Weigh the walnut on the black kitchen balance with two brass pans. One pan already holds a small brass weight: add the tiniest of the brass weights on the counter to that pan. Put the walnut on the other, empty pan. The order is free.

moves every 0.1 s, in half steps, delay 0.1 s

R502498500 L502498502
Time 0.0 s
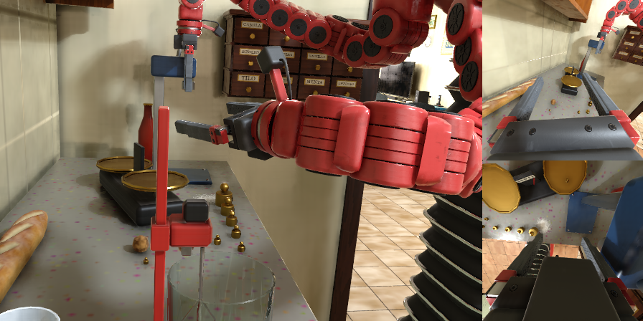C513 R466526562500600500485500599080e514464572 L488522414441507581577473558080e569525386

R499504490500500502500
R494512469498498504492
R487524441495496508500e492532471
R481536412493494511495
R475546390491492513500e490560445 Le498498498
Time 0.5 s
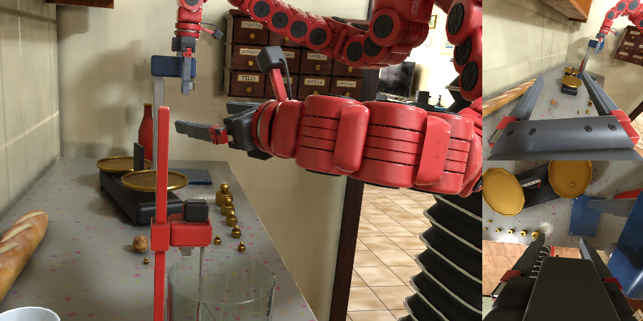C513 R465528557498600499483501599067e514466570 L488522414441507581577473558080e569525386

R474550379489492515494e491564437 Le498498498
R472550373489492517500
R472548373489492517495 L504496500
R476550374491492517500
R478548374490492519494e502550428 Le500498498
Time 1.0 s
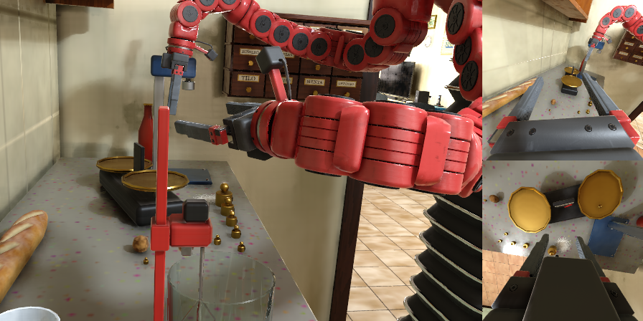C513 R458541528487599490477506597056e512479555 L489522414441507581577473558080e569525386

R483542386493492517500e506554432 Le498498498
R490534401493494517500e507568434
R494528423493496513500e513578433
R496524431493496513495e518580429
R498530428495496514500e525584412
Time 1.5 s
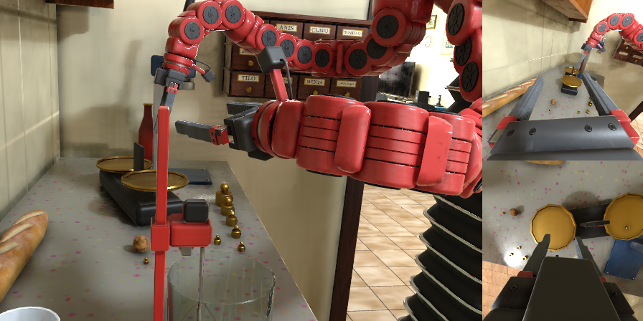C513 R456548507478596485472509595045e515492540 L489522413441507581577473558080e569525386

R499534416495496518500e532582398
R502540404494496520494e541582387
R507546392494496522500e554580382
R509548384496496526495e562580373
R514552379496494528500e571586371
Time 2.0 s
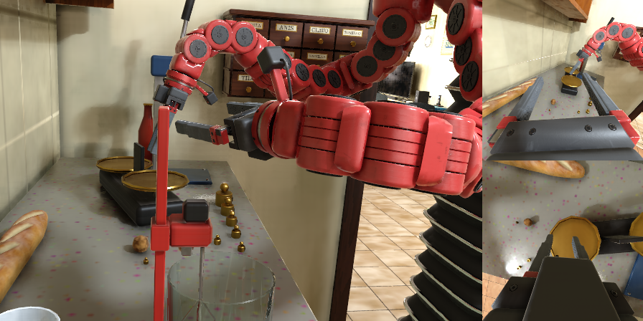C513 R456557486466592479467509594034e524509517 L489522413441507581577473558080e569525386

R518554381496494528494e574590380
R520560383496496530500e573590396
R521560385498496530500e573580416
R523562386495496532500
R525564388495494532500
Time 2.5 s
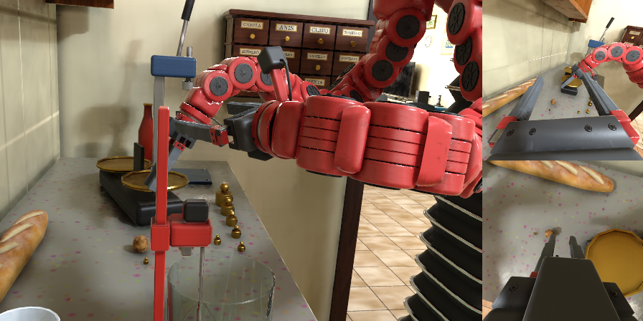C513 R460570461450583475462505593028e539526496 L489522414441507581577473558080e569525386

R523566393493494532500 L502496504
R520558405494494530500
R516548427494494526500
R512536451496496520500 L502498504
R506518474
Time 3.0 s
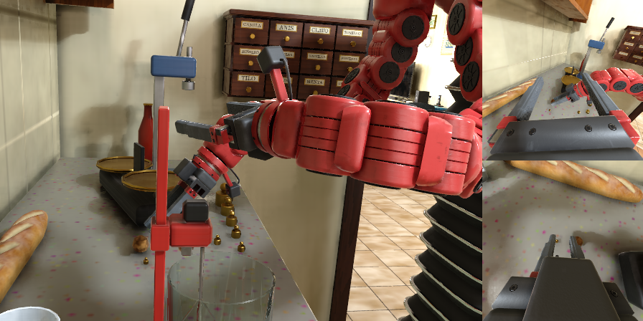C513 R464583442436571471458500591028e550538490 L488522414441507581577473558080e569525386

hold
R500498500498498502500
hold
hold
hold
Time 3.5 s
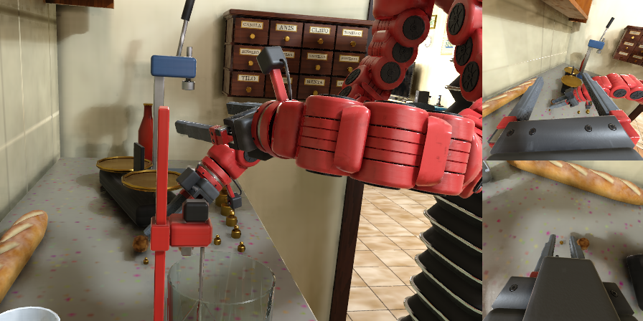C513 R464584441435570469458500591028e550540490 L489522414441507581577473558080e569525386

hold
hold
R502494504
hold
R502494504
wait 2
R498514500
R492532495
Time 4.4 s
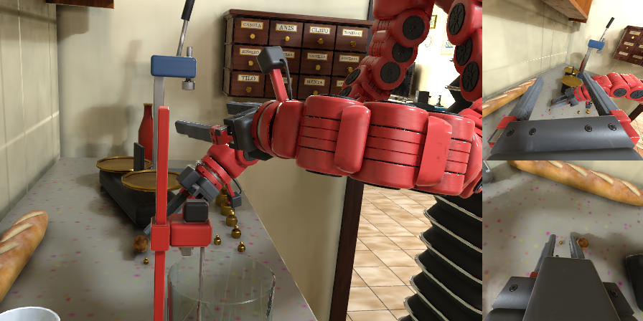C513 R464583441435570469457500590028e550539490 L489522414441507581577473558080e569525386

R488544495500502500500
R490544495
R494536498
R498528498
R502518500
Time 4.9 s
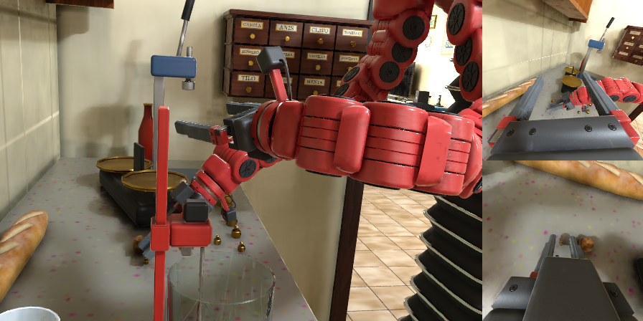C513 R461592440435570470458500591028e546543491 L488522414441507581577473558080e569525386

hold
hold
R500496502498500502480
hold
hold
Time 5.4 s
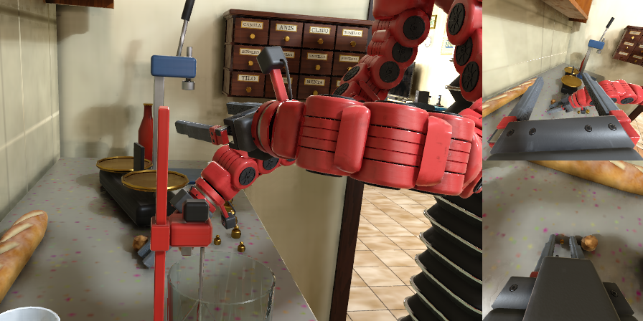C513 R461594440435570470458500591028e546543492 L489522414441507581577473558080e569525386

hold
R502496502
hold
R502494502
R502480502
R502462502
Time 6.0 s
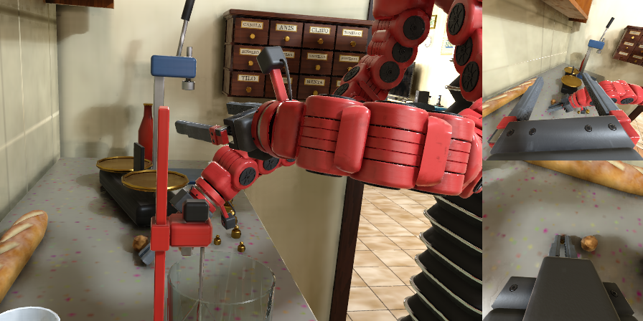C513 R461593440434569470458500591009e546543492 L489522414441507581577473558080e569525386

R502442502
R504434502
R504438500
R502450502
R502472500
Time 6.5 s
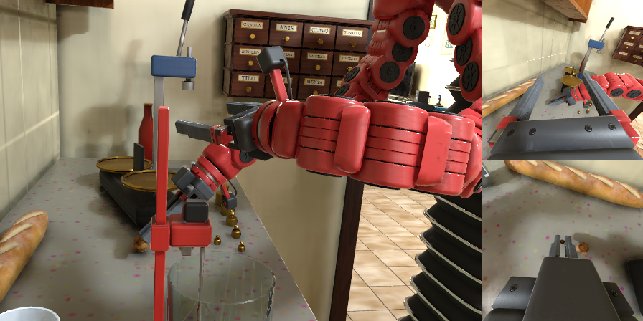C513 R461582440434569469458501591009e547539490 L489522414441507581577473558080e569525386

hold
hold
hold
R490490521500502500500
R477484542500504500500
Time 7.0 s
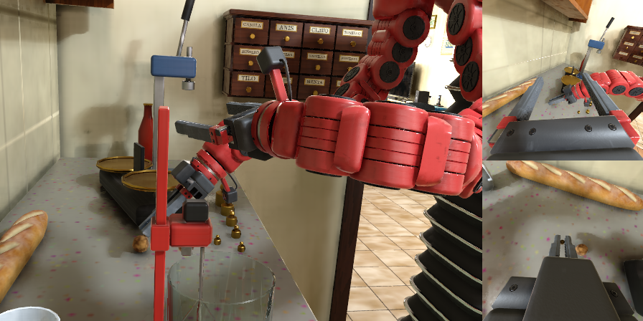C513 R461580440434569470458500591009e547537489 L489522414441507581577473558080e569525386

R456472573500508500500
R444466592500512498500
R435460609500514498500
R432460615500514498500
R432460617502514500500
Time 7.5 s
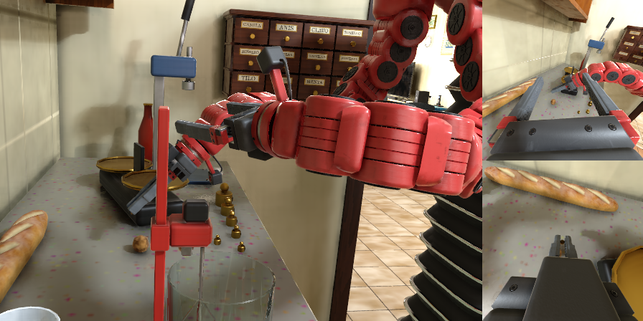C513 R449574459433570475466501594009e540535497 L488522414441507581577473558080e569525386

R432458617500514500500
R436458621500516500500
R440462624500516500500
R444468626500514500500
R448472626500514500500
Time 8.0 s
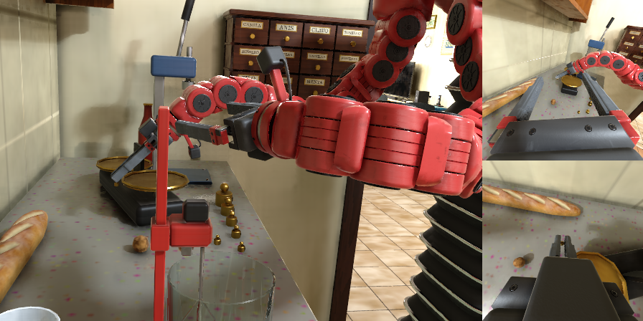C513 R435566484431570483476500597006e529531508 L489522414441507581577473558080e569525386

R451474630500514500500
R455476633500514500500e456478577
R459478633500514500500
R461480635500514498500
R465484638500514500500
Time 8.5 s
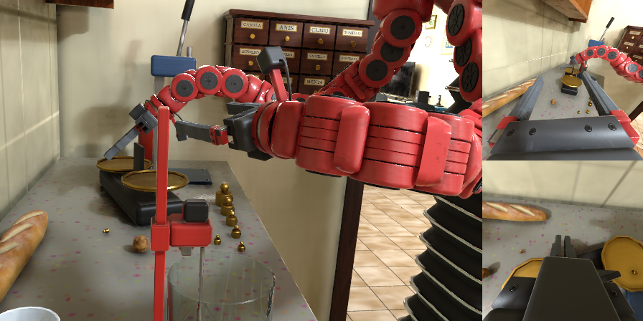C513 R425562508429570489485500599006e522528520 L489522414441507581577473558080e569525386

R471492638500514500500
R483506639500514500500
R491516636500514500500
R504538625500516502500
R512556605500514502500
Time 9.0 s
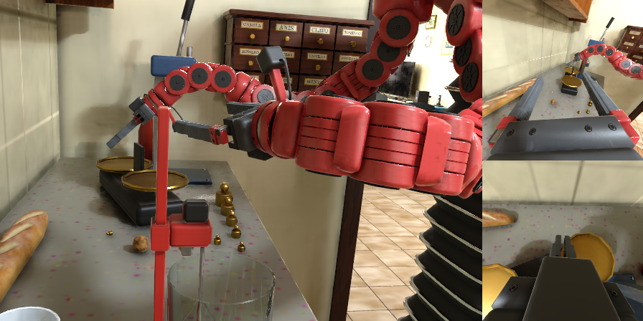C513 R420563537429570497496500600006e517528537 L488522414441507581577473558080e569525386

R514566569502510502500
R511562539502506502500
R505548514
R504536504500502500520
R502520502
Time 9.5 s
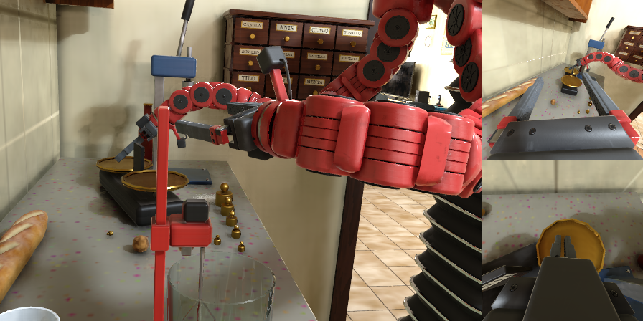C513 R421576549428570501502499600007e520537544 L489522414441507581577473558080e569525386

hold
hold
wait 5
R502500500
hold
hold
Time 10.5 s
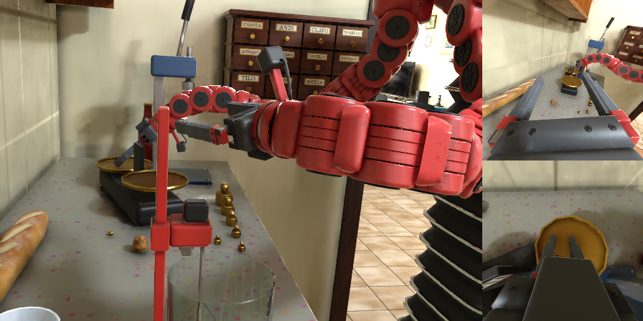C513 R422578549428570502502500600026e520538544 L489522414441507581577473558080e569525386

hold
R508476503 L489512513490500495497e492478501
R516452501 L476526526481502488500e484454503
R526432502500498500500 L463546541471502484494e476432504
R538426501500496500500 L458558549466502479488
R564432501502490496500 L449570556460500477500
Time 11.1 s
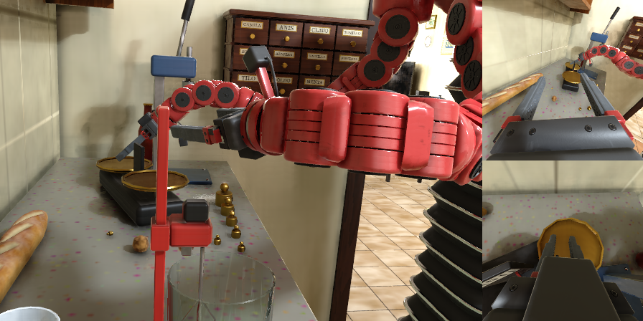C513 R424570549428570501501499600026e522535541 L484527418443519580576474560065e566517386

R589438495502484494500 L443576564458500477493
R606444479503480492500 L436582571460500479500
R610450455501478490500 L432584575463498483493
R600454430499476490500 L431586579467498485500
R587460419499478488500e525474444 L429584579471496490493
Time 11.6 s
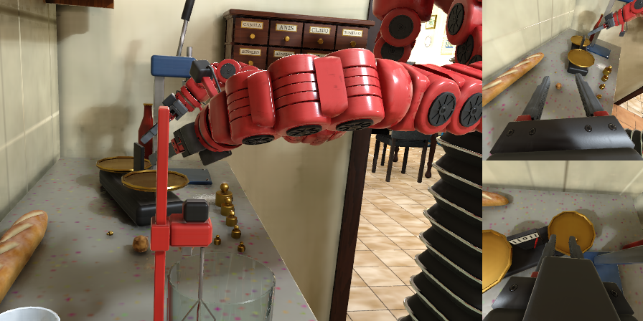C513 R444558545431572493489499599026e531534533 L471544432450548572573479565051e552506396

R568470425499480488500e518470445 L429582579473494492500
R551478444499486490500e510468453 L431580581476494496492
R529488468e504478470 L433580585478494498500
L433580585480492500496
R506496496 L433578585480490502500
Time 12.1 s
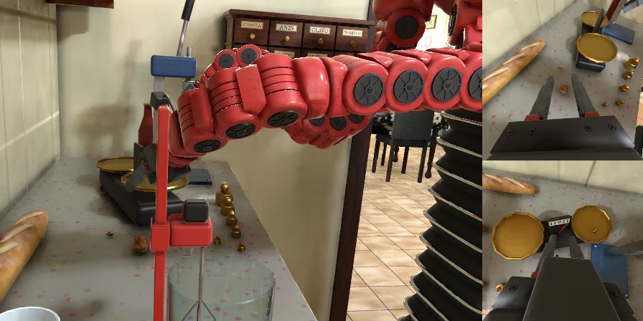C513 R456553532436576486478500598026e535529524 L456563448452561562571486569032e536507411

L437578585482490503500
L439578581482490505500
L444574574483490507500
L457562561485492507500
L469546542490492505500
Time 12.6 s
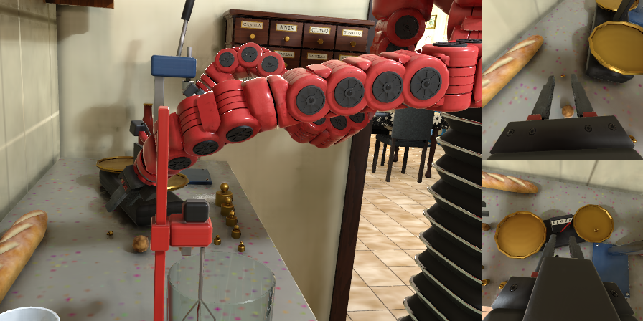C513 R456553532437576485478500597026e534529523 L442579465447567552568496573032e524514429

L484524523
hold
hold
hold
hold
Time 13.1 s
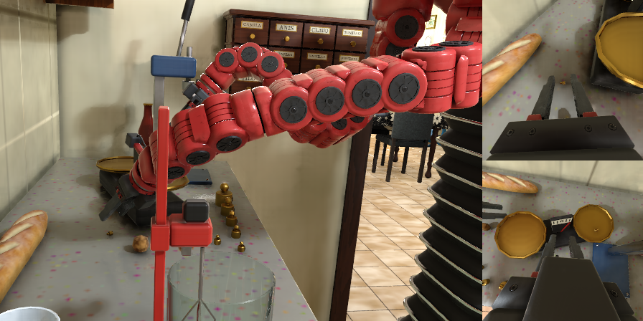C513 R456553532437576485478500597026e534529524 L439584469445568549566499575032e522516433

hold
L504494502
hold
hold
hold
L504496502
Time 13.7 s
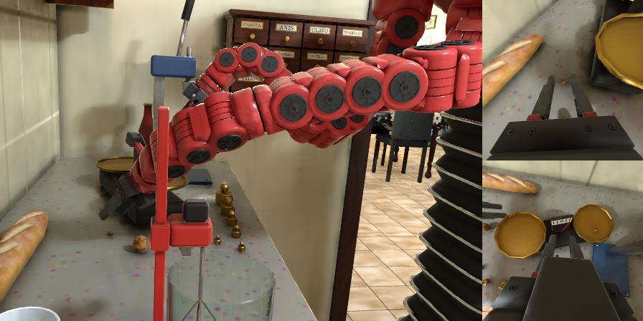C513 R456553532437576485478500597026e534529524 L439584469445568548566500575032e522516433

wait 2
L498514504
L494532505500498500500
L491546507
L492544505498498502500
L496540506
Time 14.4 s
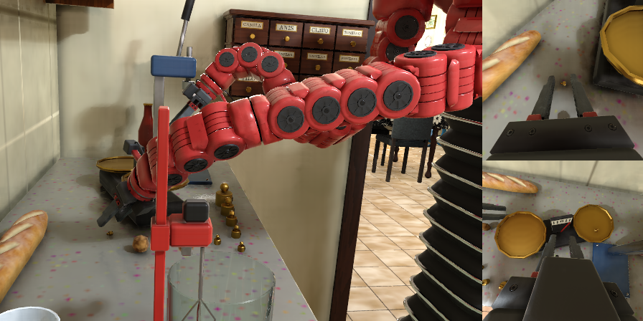C513 R456553532437576485478500597026e534529524 L437589470445568548566499576032e521520435

L498528504498498502500
L502518504
hold
hold
L504498500500500500478
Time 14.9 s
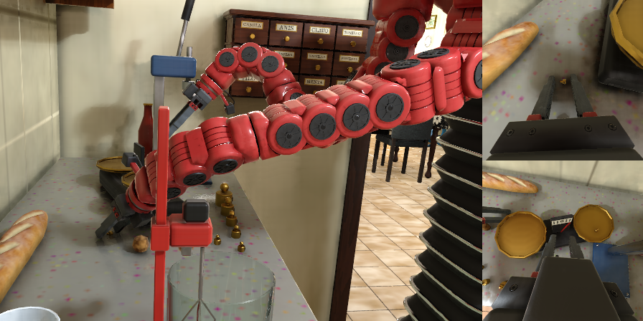C513 R456552532437576485478500597026e535529523 L436595471444568547565500576032e521528439

hold
hold
L504498502
hold
hold
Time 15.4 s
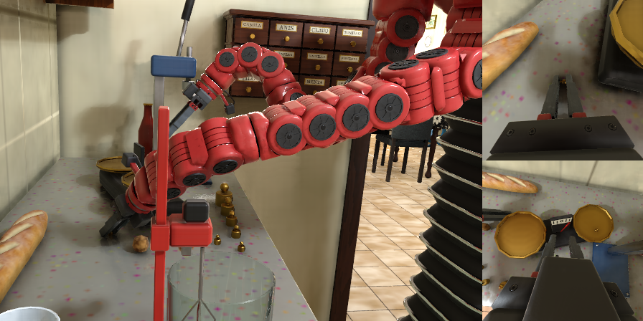C513 R456552532437576485478500597026e534529524 L437595470445568548565500576012e521528440

L506496502
L510480503500500500497e511494491
L516460501e518478479
L520444500e520462474
L522444498500500502500
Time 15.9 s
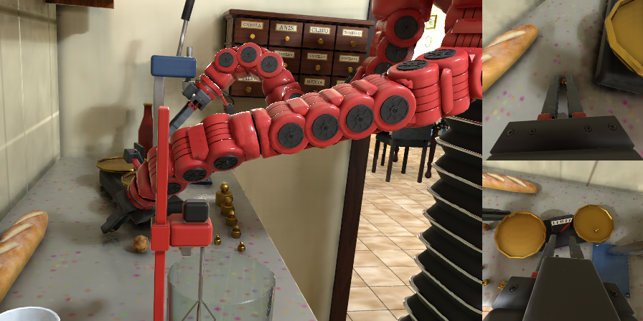C513 R456553532437576485478500597026e534529524 L438590471444568547565500576012e523525437

L518462499
hold
L502490500
R500498502
hold
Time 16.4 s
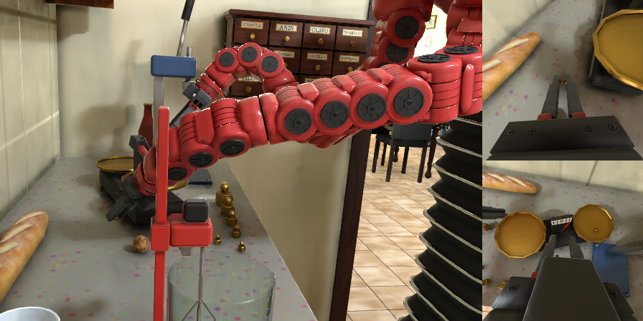C513 R456553532437576485478500597026e534529524 L440586471444568547565501576012e525520434

hold
R504498500 Le504514506
R502498500 Le507528511
Le509538515
Le509542517
Le508544521
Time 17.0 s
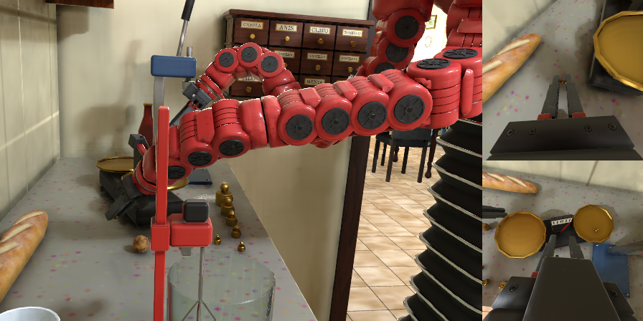C513 R456553532437576485478500597026e534529524 L439585471444568547565501576012e526525436

Le508544523
Le504540522
Le502532520
Le499526516
hold
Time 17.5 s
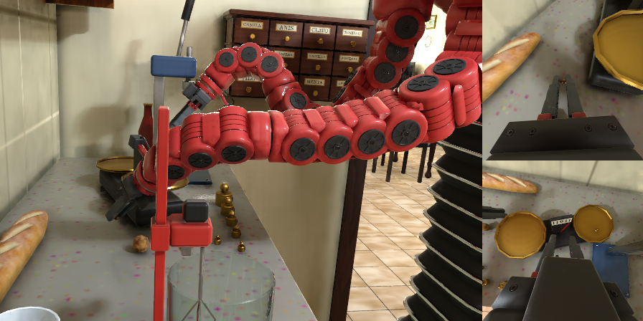C513 R456553532437576485478500597026e534529524 L440585471444568547565501576012e528532440

Le495516510
L502498500
Le496512506
L510498501500500500500
L534502507502506496500
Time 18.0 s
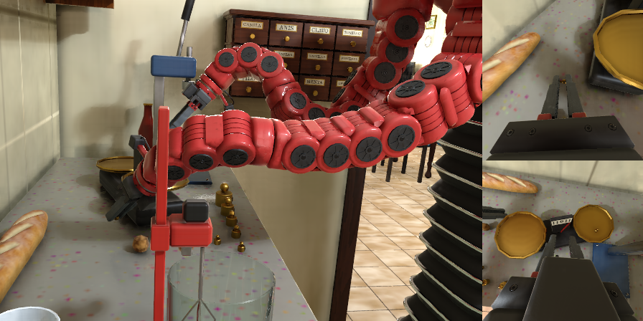C513 R456553532437576485478500597026e534529524 L440585471444568547565501576012e528537443

L561506509502510494500
L589504513502512496500
L613502519500512496500e579566516
L626502526
L632502531500508500500
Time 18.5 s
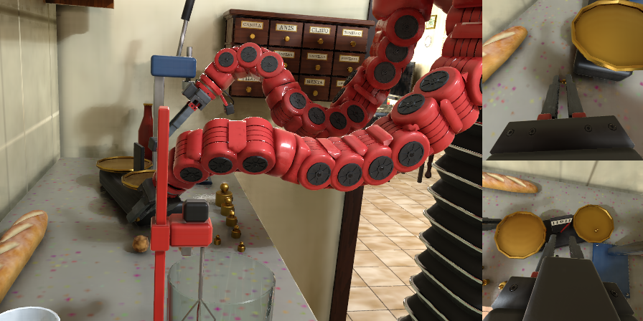C513 R456553532437576485478500597026e534529524 L453586472448569550569499573012e538545445

L630506531502506502500
L616514527502506504500
L583530521
L543540512
R502498500 L516538505
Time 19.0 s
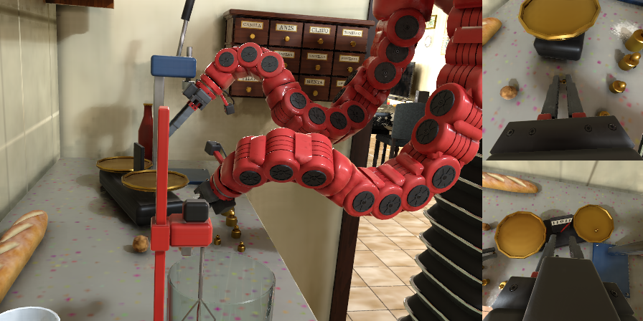C513 R456552532437576485478500597026e534529524 L478588478448568552571501570012e559558452

L506532500502502498518
hold
L502504498500500500500
L502498500
hold
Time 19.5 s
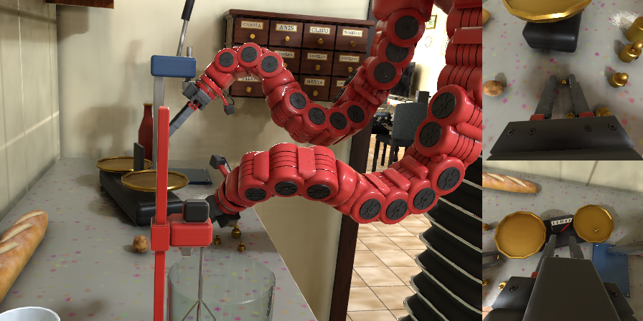C513 R456553532437576485478500597026e534529524 L480594479449568553572499569030e562561452

hold
hold
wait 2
R509502483502496498500e503492482 L502476496
R517508461504492496500e509486463 L501456488500500500506
R530514432507488491500e523476436 L488440471498496500500
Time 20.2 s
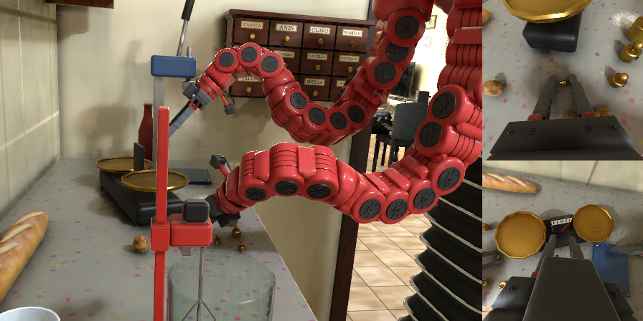C513 R456553532437576485477500597026e534529523 L480594479449568553572500570030e562561453

R541520409507484489500e535466419 L472440454498492500518
R549524396509482485500e541464415 L448450430498488498500
R553526388511480483500 L429458412498486498509
R553526386514480481500 L420470401498484500500
R555528386514478479500 L422482403498484500500
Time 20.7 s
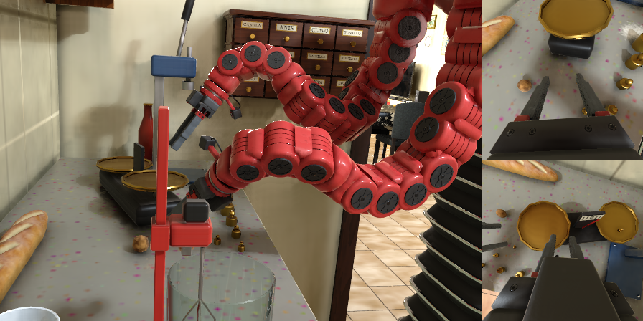C513 R465558511447583483465497594026e543523505 L471583466447569548567500574056e551552443

R557528388512478475500 L436492421500486502500
R559528392514478473500 L453496442500488502500
R556536398514478471500 L477498468
R552546408517478469500 L491498487
R536558423517478469500
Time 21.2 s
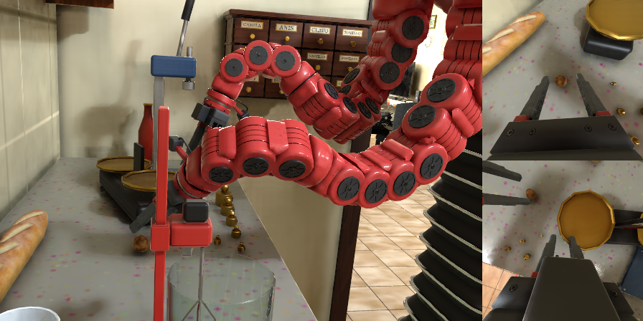C513 R476564490464592486451494587026e545522496 L460582452443569544561499579056e545547436

R521566441517480467500
R507572462515480467500
R504572480515482467500
R503562492511482469500e399478558
R504548500508488475500e410468551
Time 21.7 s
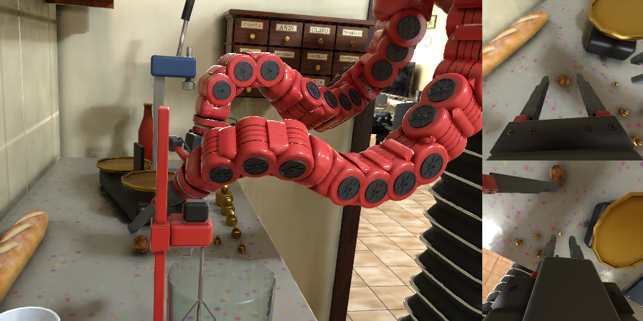C513 R480580476490599497436496577026e529520500 L459582452442569543560500580056e545547436

R504528506503494482500e435470539
hold
hold
hold
hold
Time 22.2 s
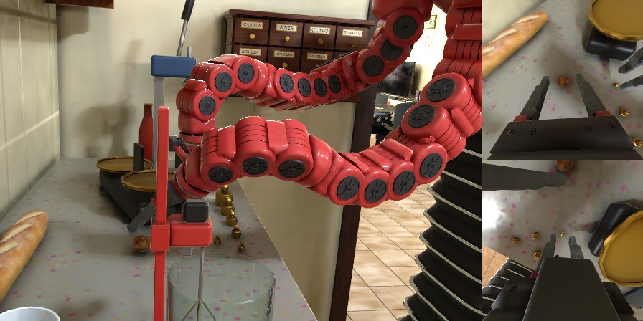C513 R481585477500600501433500574026e521516505 L459582452442569543560500580056e545547436

R502516502e489500509
R502532504e489502515
R504544504e489506515
R506544504498500502500e495514514
R504536502e497516508
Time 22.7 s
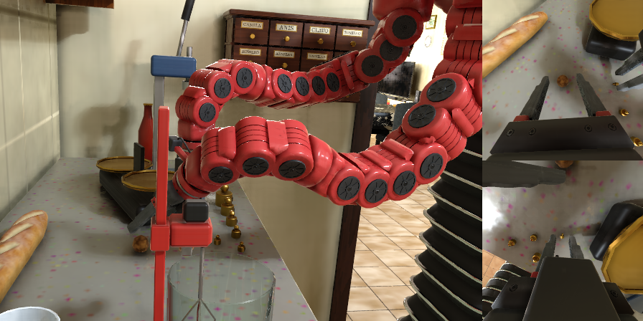C513 R480591477500600500433500574026e520517507 L459582452442569543560500580056e545547436

R504528502e498516504
R502516500
hold
hold
R502498504500500500482
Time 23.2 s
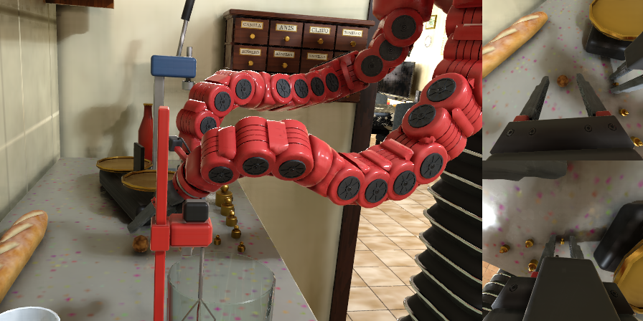C513 R481596477500600499433500574026e520519507 L459582452442569543560500580056e545547436

hold
hold
hold
R504494500
R504480500
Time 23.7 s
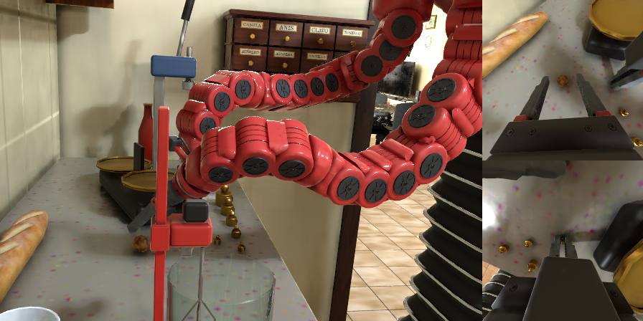C513 R481596477500600499433500574009e520519508 L459582452442569543560500580056e545547436

R502464500500500500497
R502442500500500500507e491458507
R502432502e487444513
R504438504
R502450504
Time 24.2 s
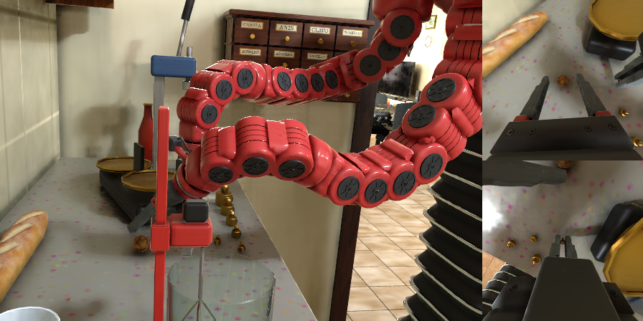C513 R481588477499600500433500574009e520514509 L459582452442569543560500580056e545547436

R504472502
hold
hold
hold
R494476502498504506500
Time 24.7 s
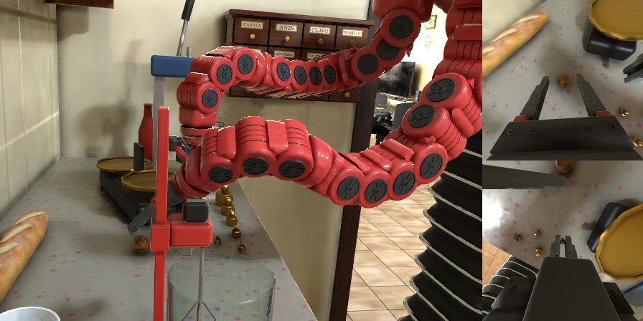C513 R481582477500600500433500574009e519509509 L459582452442569543560500580056e545547436

R482452503493508511500
R461422511488514519500
R444408524486520525500
R424408542483522531500e518494526
R409420563483524535500e523518514
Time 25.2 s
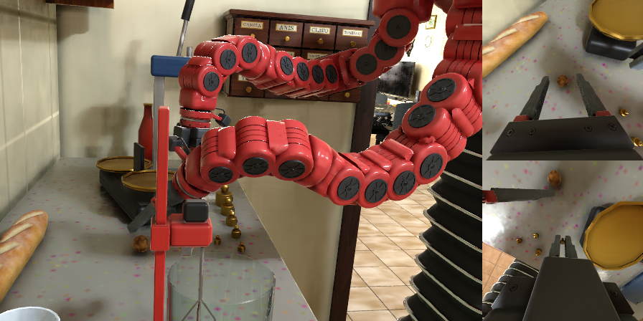C513 R474570479488599494440498580009e522505514 L459582452442569544560500580056e545547436

R401440582483524537500e520542500
R400456596487526537500e510550495
R401466604489526537500e502552504
R401470608491526539500
R405474613489524539500
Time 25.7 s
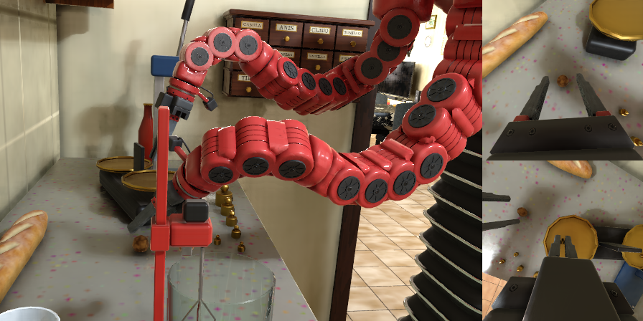C513 R452558496462591486455495589009e524514516 L459582452442569544560500580056e545547436

R406476615489524539500
R410480621489526539500
R418486620489526539500 L502498500
R428498627489526539500
R438510627489526539500
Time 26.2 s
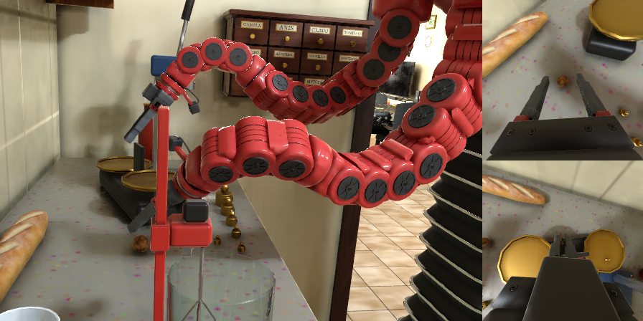C513 R432554520437576488474494596009e522522528 L459582452442569543560500580056e545547436

R452530627489528539500
R470552618489530539500
R490576598489528539500
R504586575493526540500
R508584545496520530500
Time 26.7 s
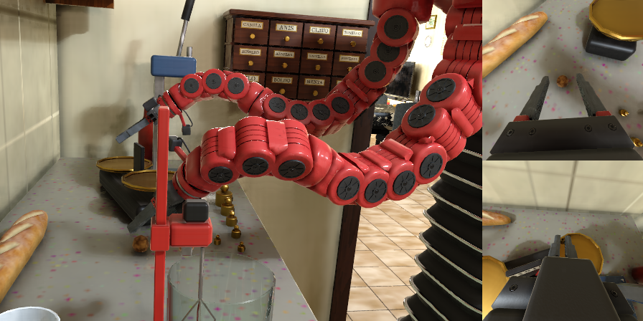C513 R424563545417556497495499600009e529541536 L459582452442569543560500580056e545547436

R508574521
R505556506499506508500
R506542500500502504517
R504522500500500502500
hold
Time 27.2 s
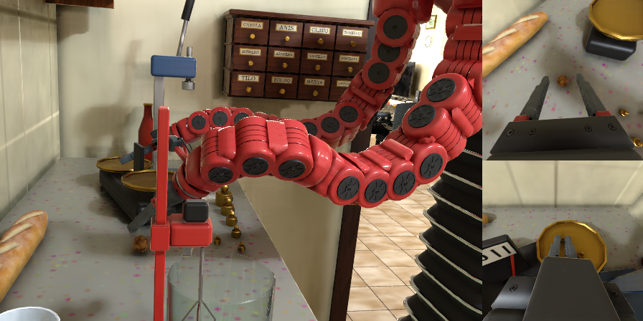C513 R425577549412547502503500600009e534550537 L459582452442569543560500580056e545547436

hold
R502500498
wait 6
R502498498
hold
hold
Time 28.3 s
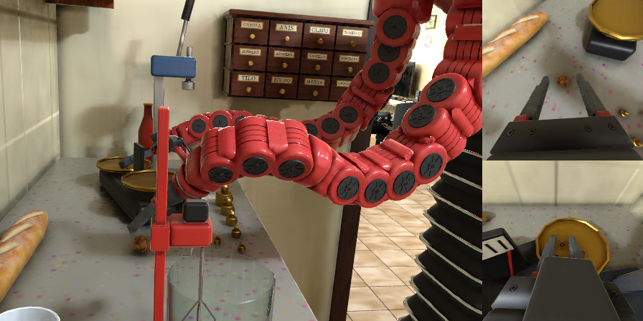C513 R425578549412547502502500600026e534550537 L459582452442569543560500580056e545547436

hold
R506474500 L496512502
R512450501e499474486 L492526505
R530422504498500494500 L487540507
R547408510499500490526 L489544509
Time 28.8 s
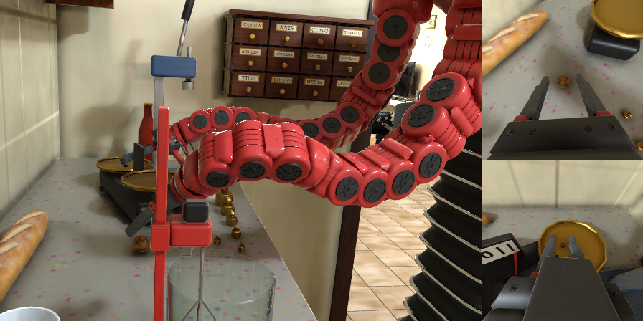C513 R426572549412547502502500600026e535547535 L458585453442569544560500580056e544548436

R572410508499500482500 L493542507
R584418507500500480540 L496534506
R582436503500500480538 L500528506
R566454501499500484500 L502524506
R540474499 L500514504
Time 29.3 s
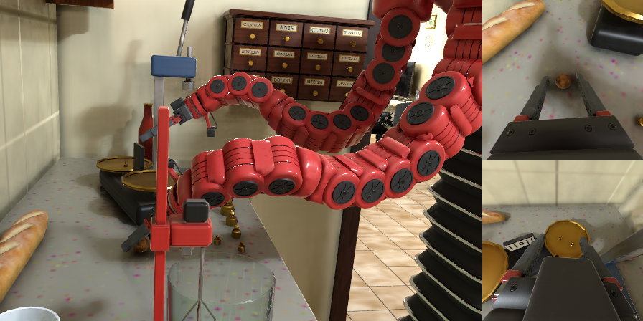C513 R442556550418558501501501600080e538538527 L456593454443569544561500580056e544550437

R520486502500502494500
hold
L502498500500498500471
hold
R502496502
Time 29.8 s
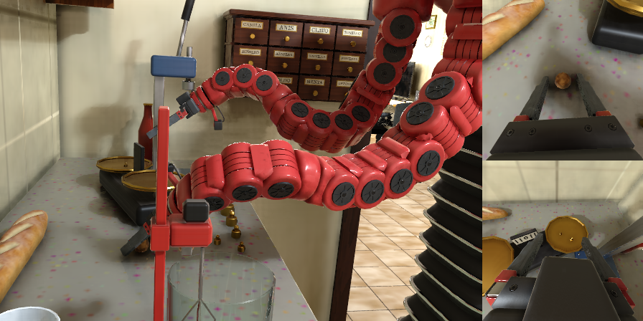C513 R445555550420560501502500600080e538536526 L456594454442569543560500580051e544550437

hold
hold
hold
L502494500
L502480502
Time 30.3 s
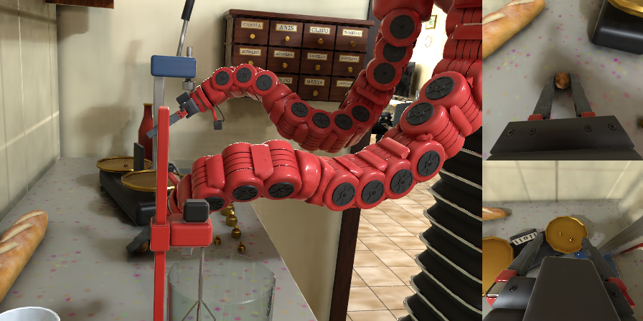C513 R444555550420560501502500600080e538536526 L456594454442569543560500580029e544551437

L502462506500500500497
L501442510
L501432512
L501438510
L500452506
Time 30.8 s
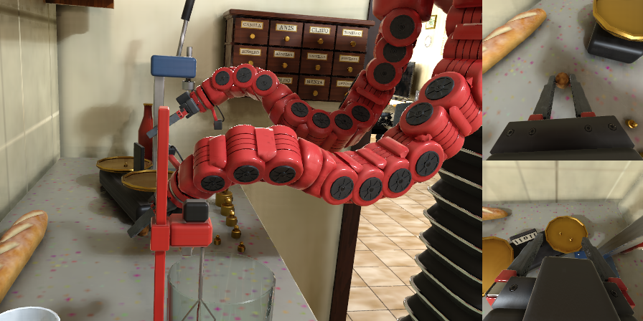C513 R444555550420560501502500600080e538536527 L456583456442569543560500580029e543547439

L502474502
hold
hold
hold
L501482518
L501466538500498500500
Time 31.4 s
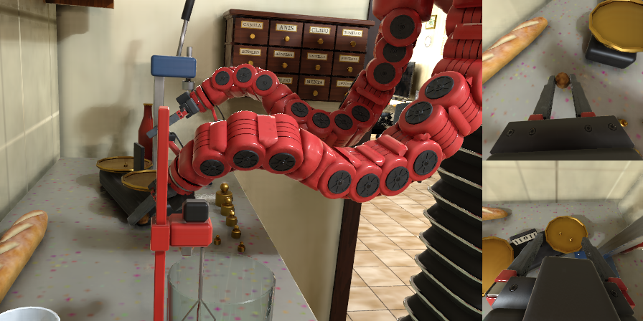C513 R444555550420560501502500600080e538536526 L456580456442569543560500580029e542545439

L499442566500496500500e488484543
L497428586500494500500
L498422604500492500500
L499430616500492500500
L500450626500492500500
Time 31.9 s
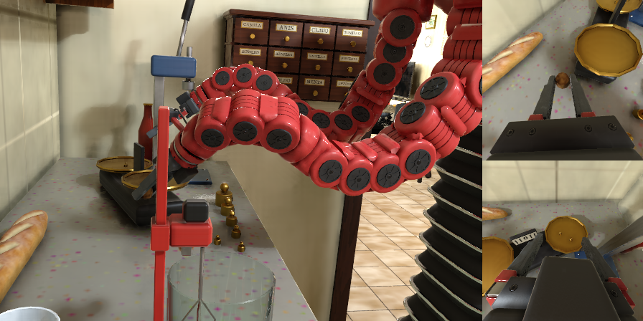C513 R444555550420560501502500600080e538536526 L455570469441569541557500582029e540542448

L499470632500492500500
L499490630500490500500
L500508618500490502500
L503530585500492502500
L504544545
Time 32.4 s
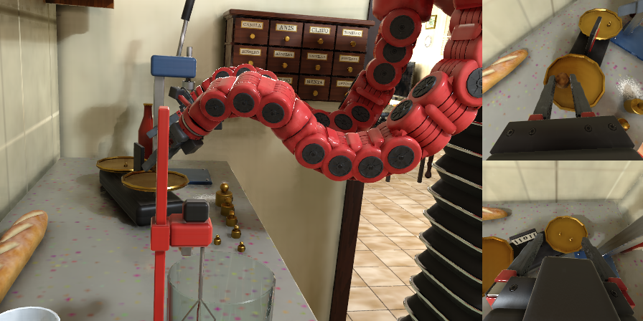C513 R444555550420560501502500600080e538536526 L454565498438570537551500586029e541541473

L503544514
L502534500e507522493
L502520498
hold
hold
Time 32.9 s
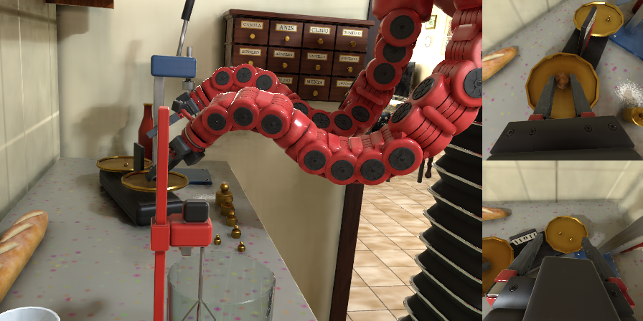C513 R444555550420560501502500600080e538536526 L454572501438569536550500587029e543545474

hold
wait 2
L502498498
hold
hold
L502498498500500500527
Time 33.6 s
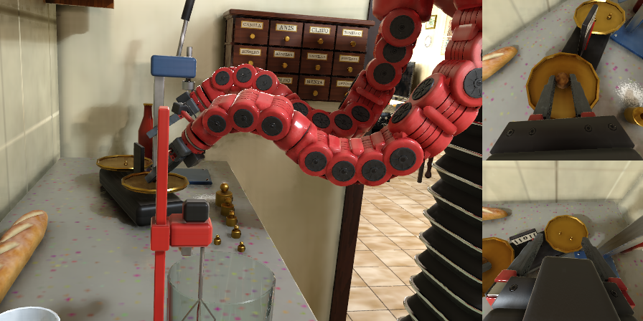C513 R444555550420560501502500600080e538536526 L455573501437569536550500587029e543545474

hold
hold
L502498500
hold
hold
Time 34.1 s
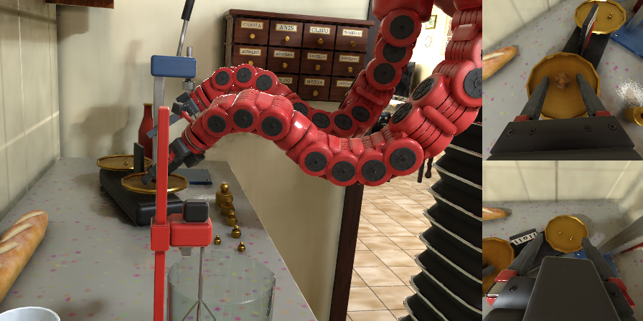C513 R444555550420560501502500600080e538536526 L455573501437569536550500587056e543545474

L504488498
L508470495
L519444489500500500507
L532422482
L546412474500500500520
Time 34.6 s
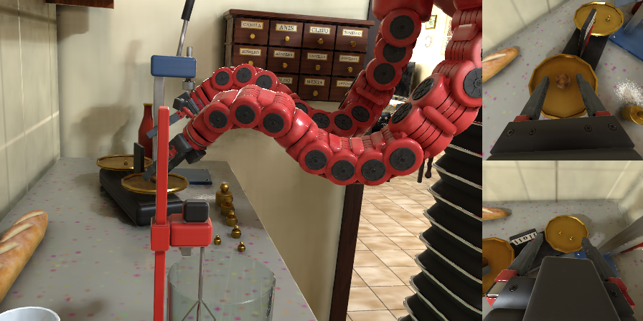C513 R444555550420560501502500600080e538536526 L456567500437569536550500587056e543543474

L555414468
L555428468500500498509
L544446473
L530468482
hold
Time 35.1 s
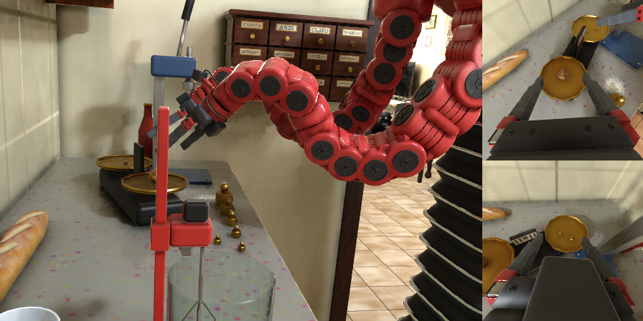C513 R445555550420560501502500600080e538536527 L466552495437569536549500587080e546538473

hold
hold
hold
hold
hold
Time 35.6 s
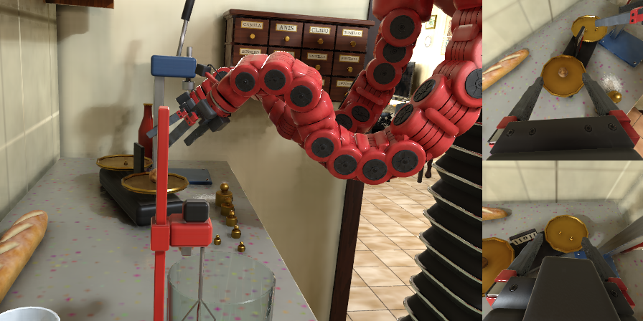C513 R444555550420560501502500600080e538536526 L467551494438569536550500587080e546537472

hold
hold
hold
hold
hold
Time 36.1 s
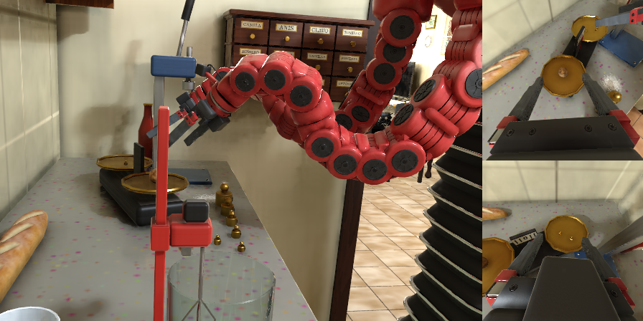C513 R444555550420560501502500600080e538536526 L467551494438569536550500587080e546537472

done
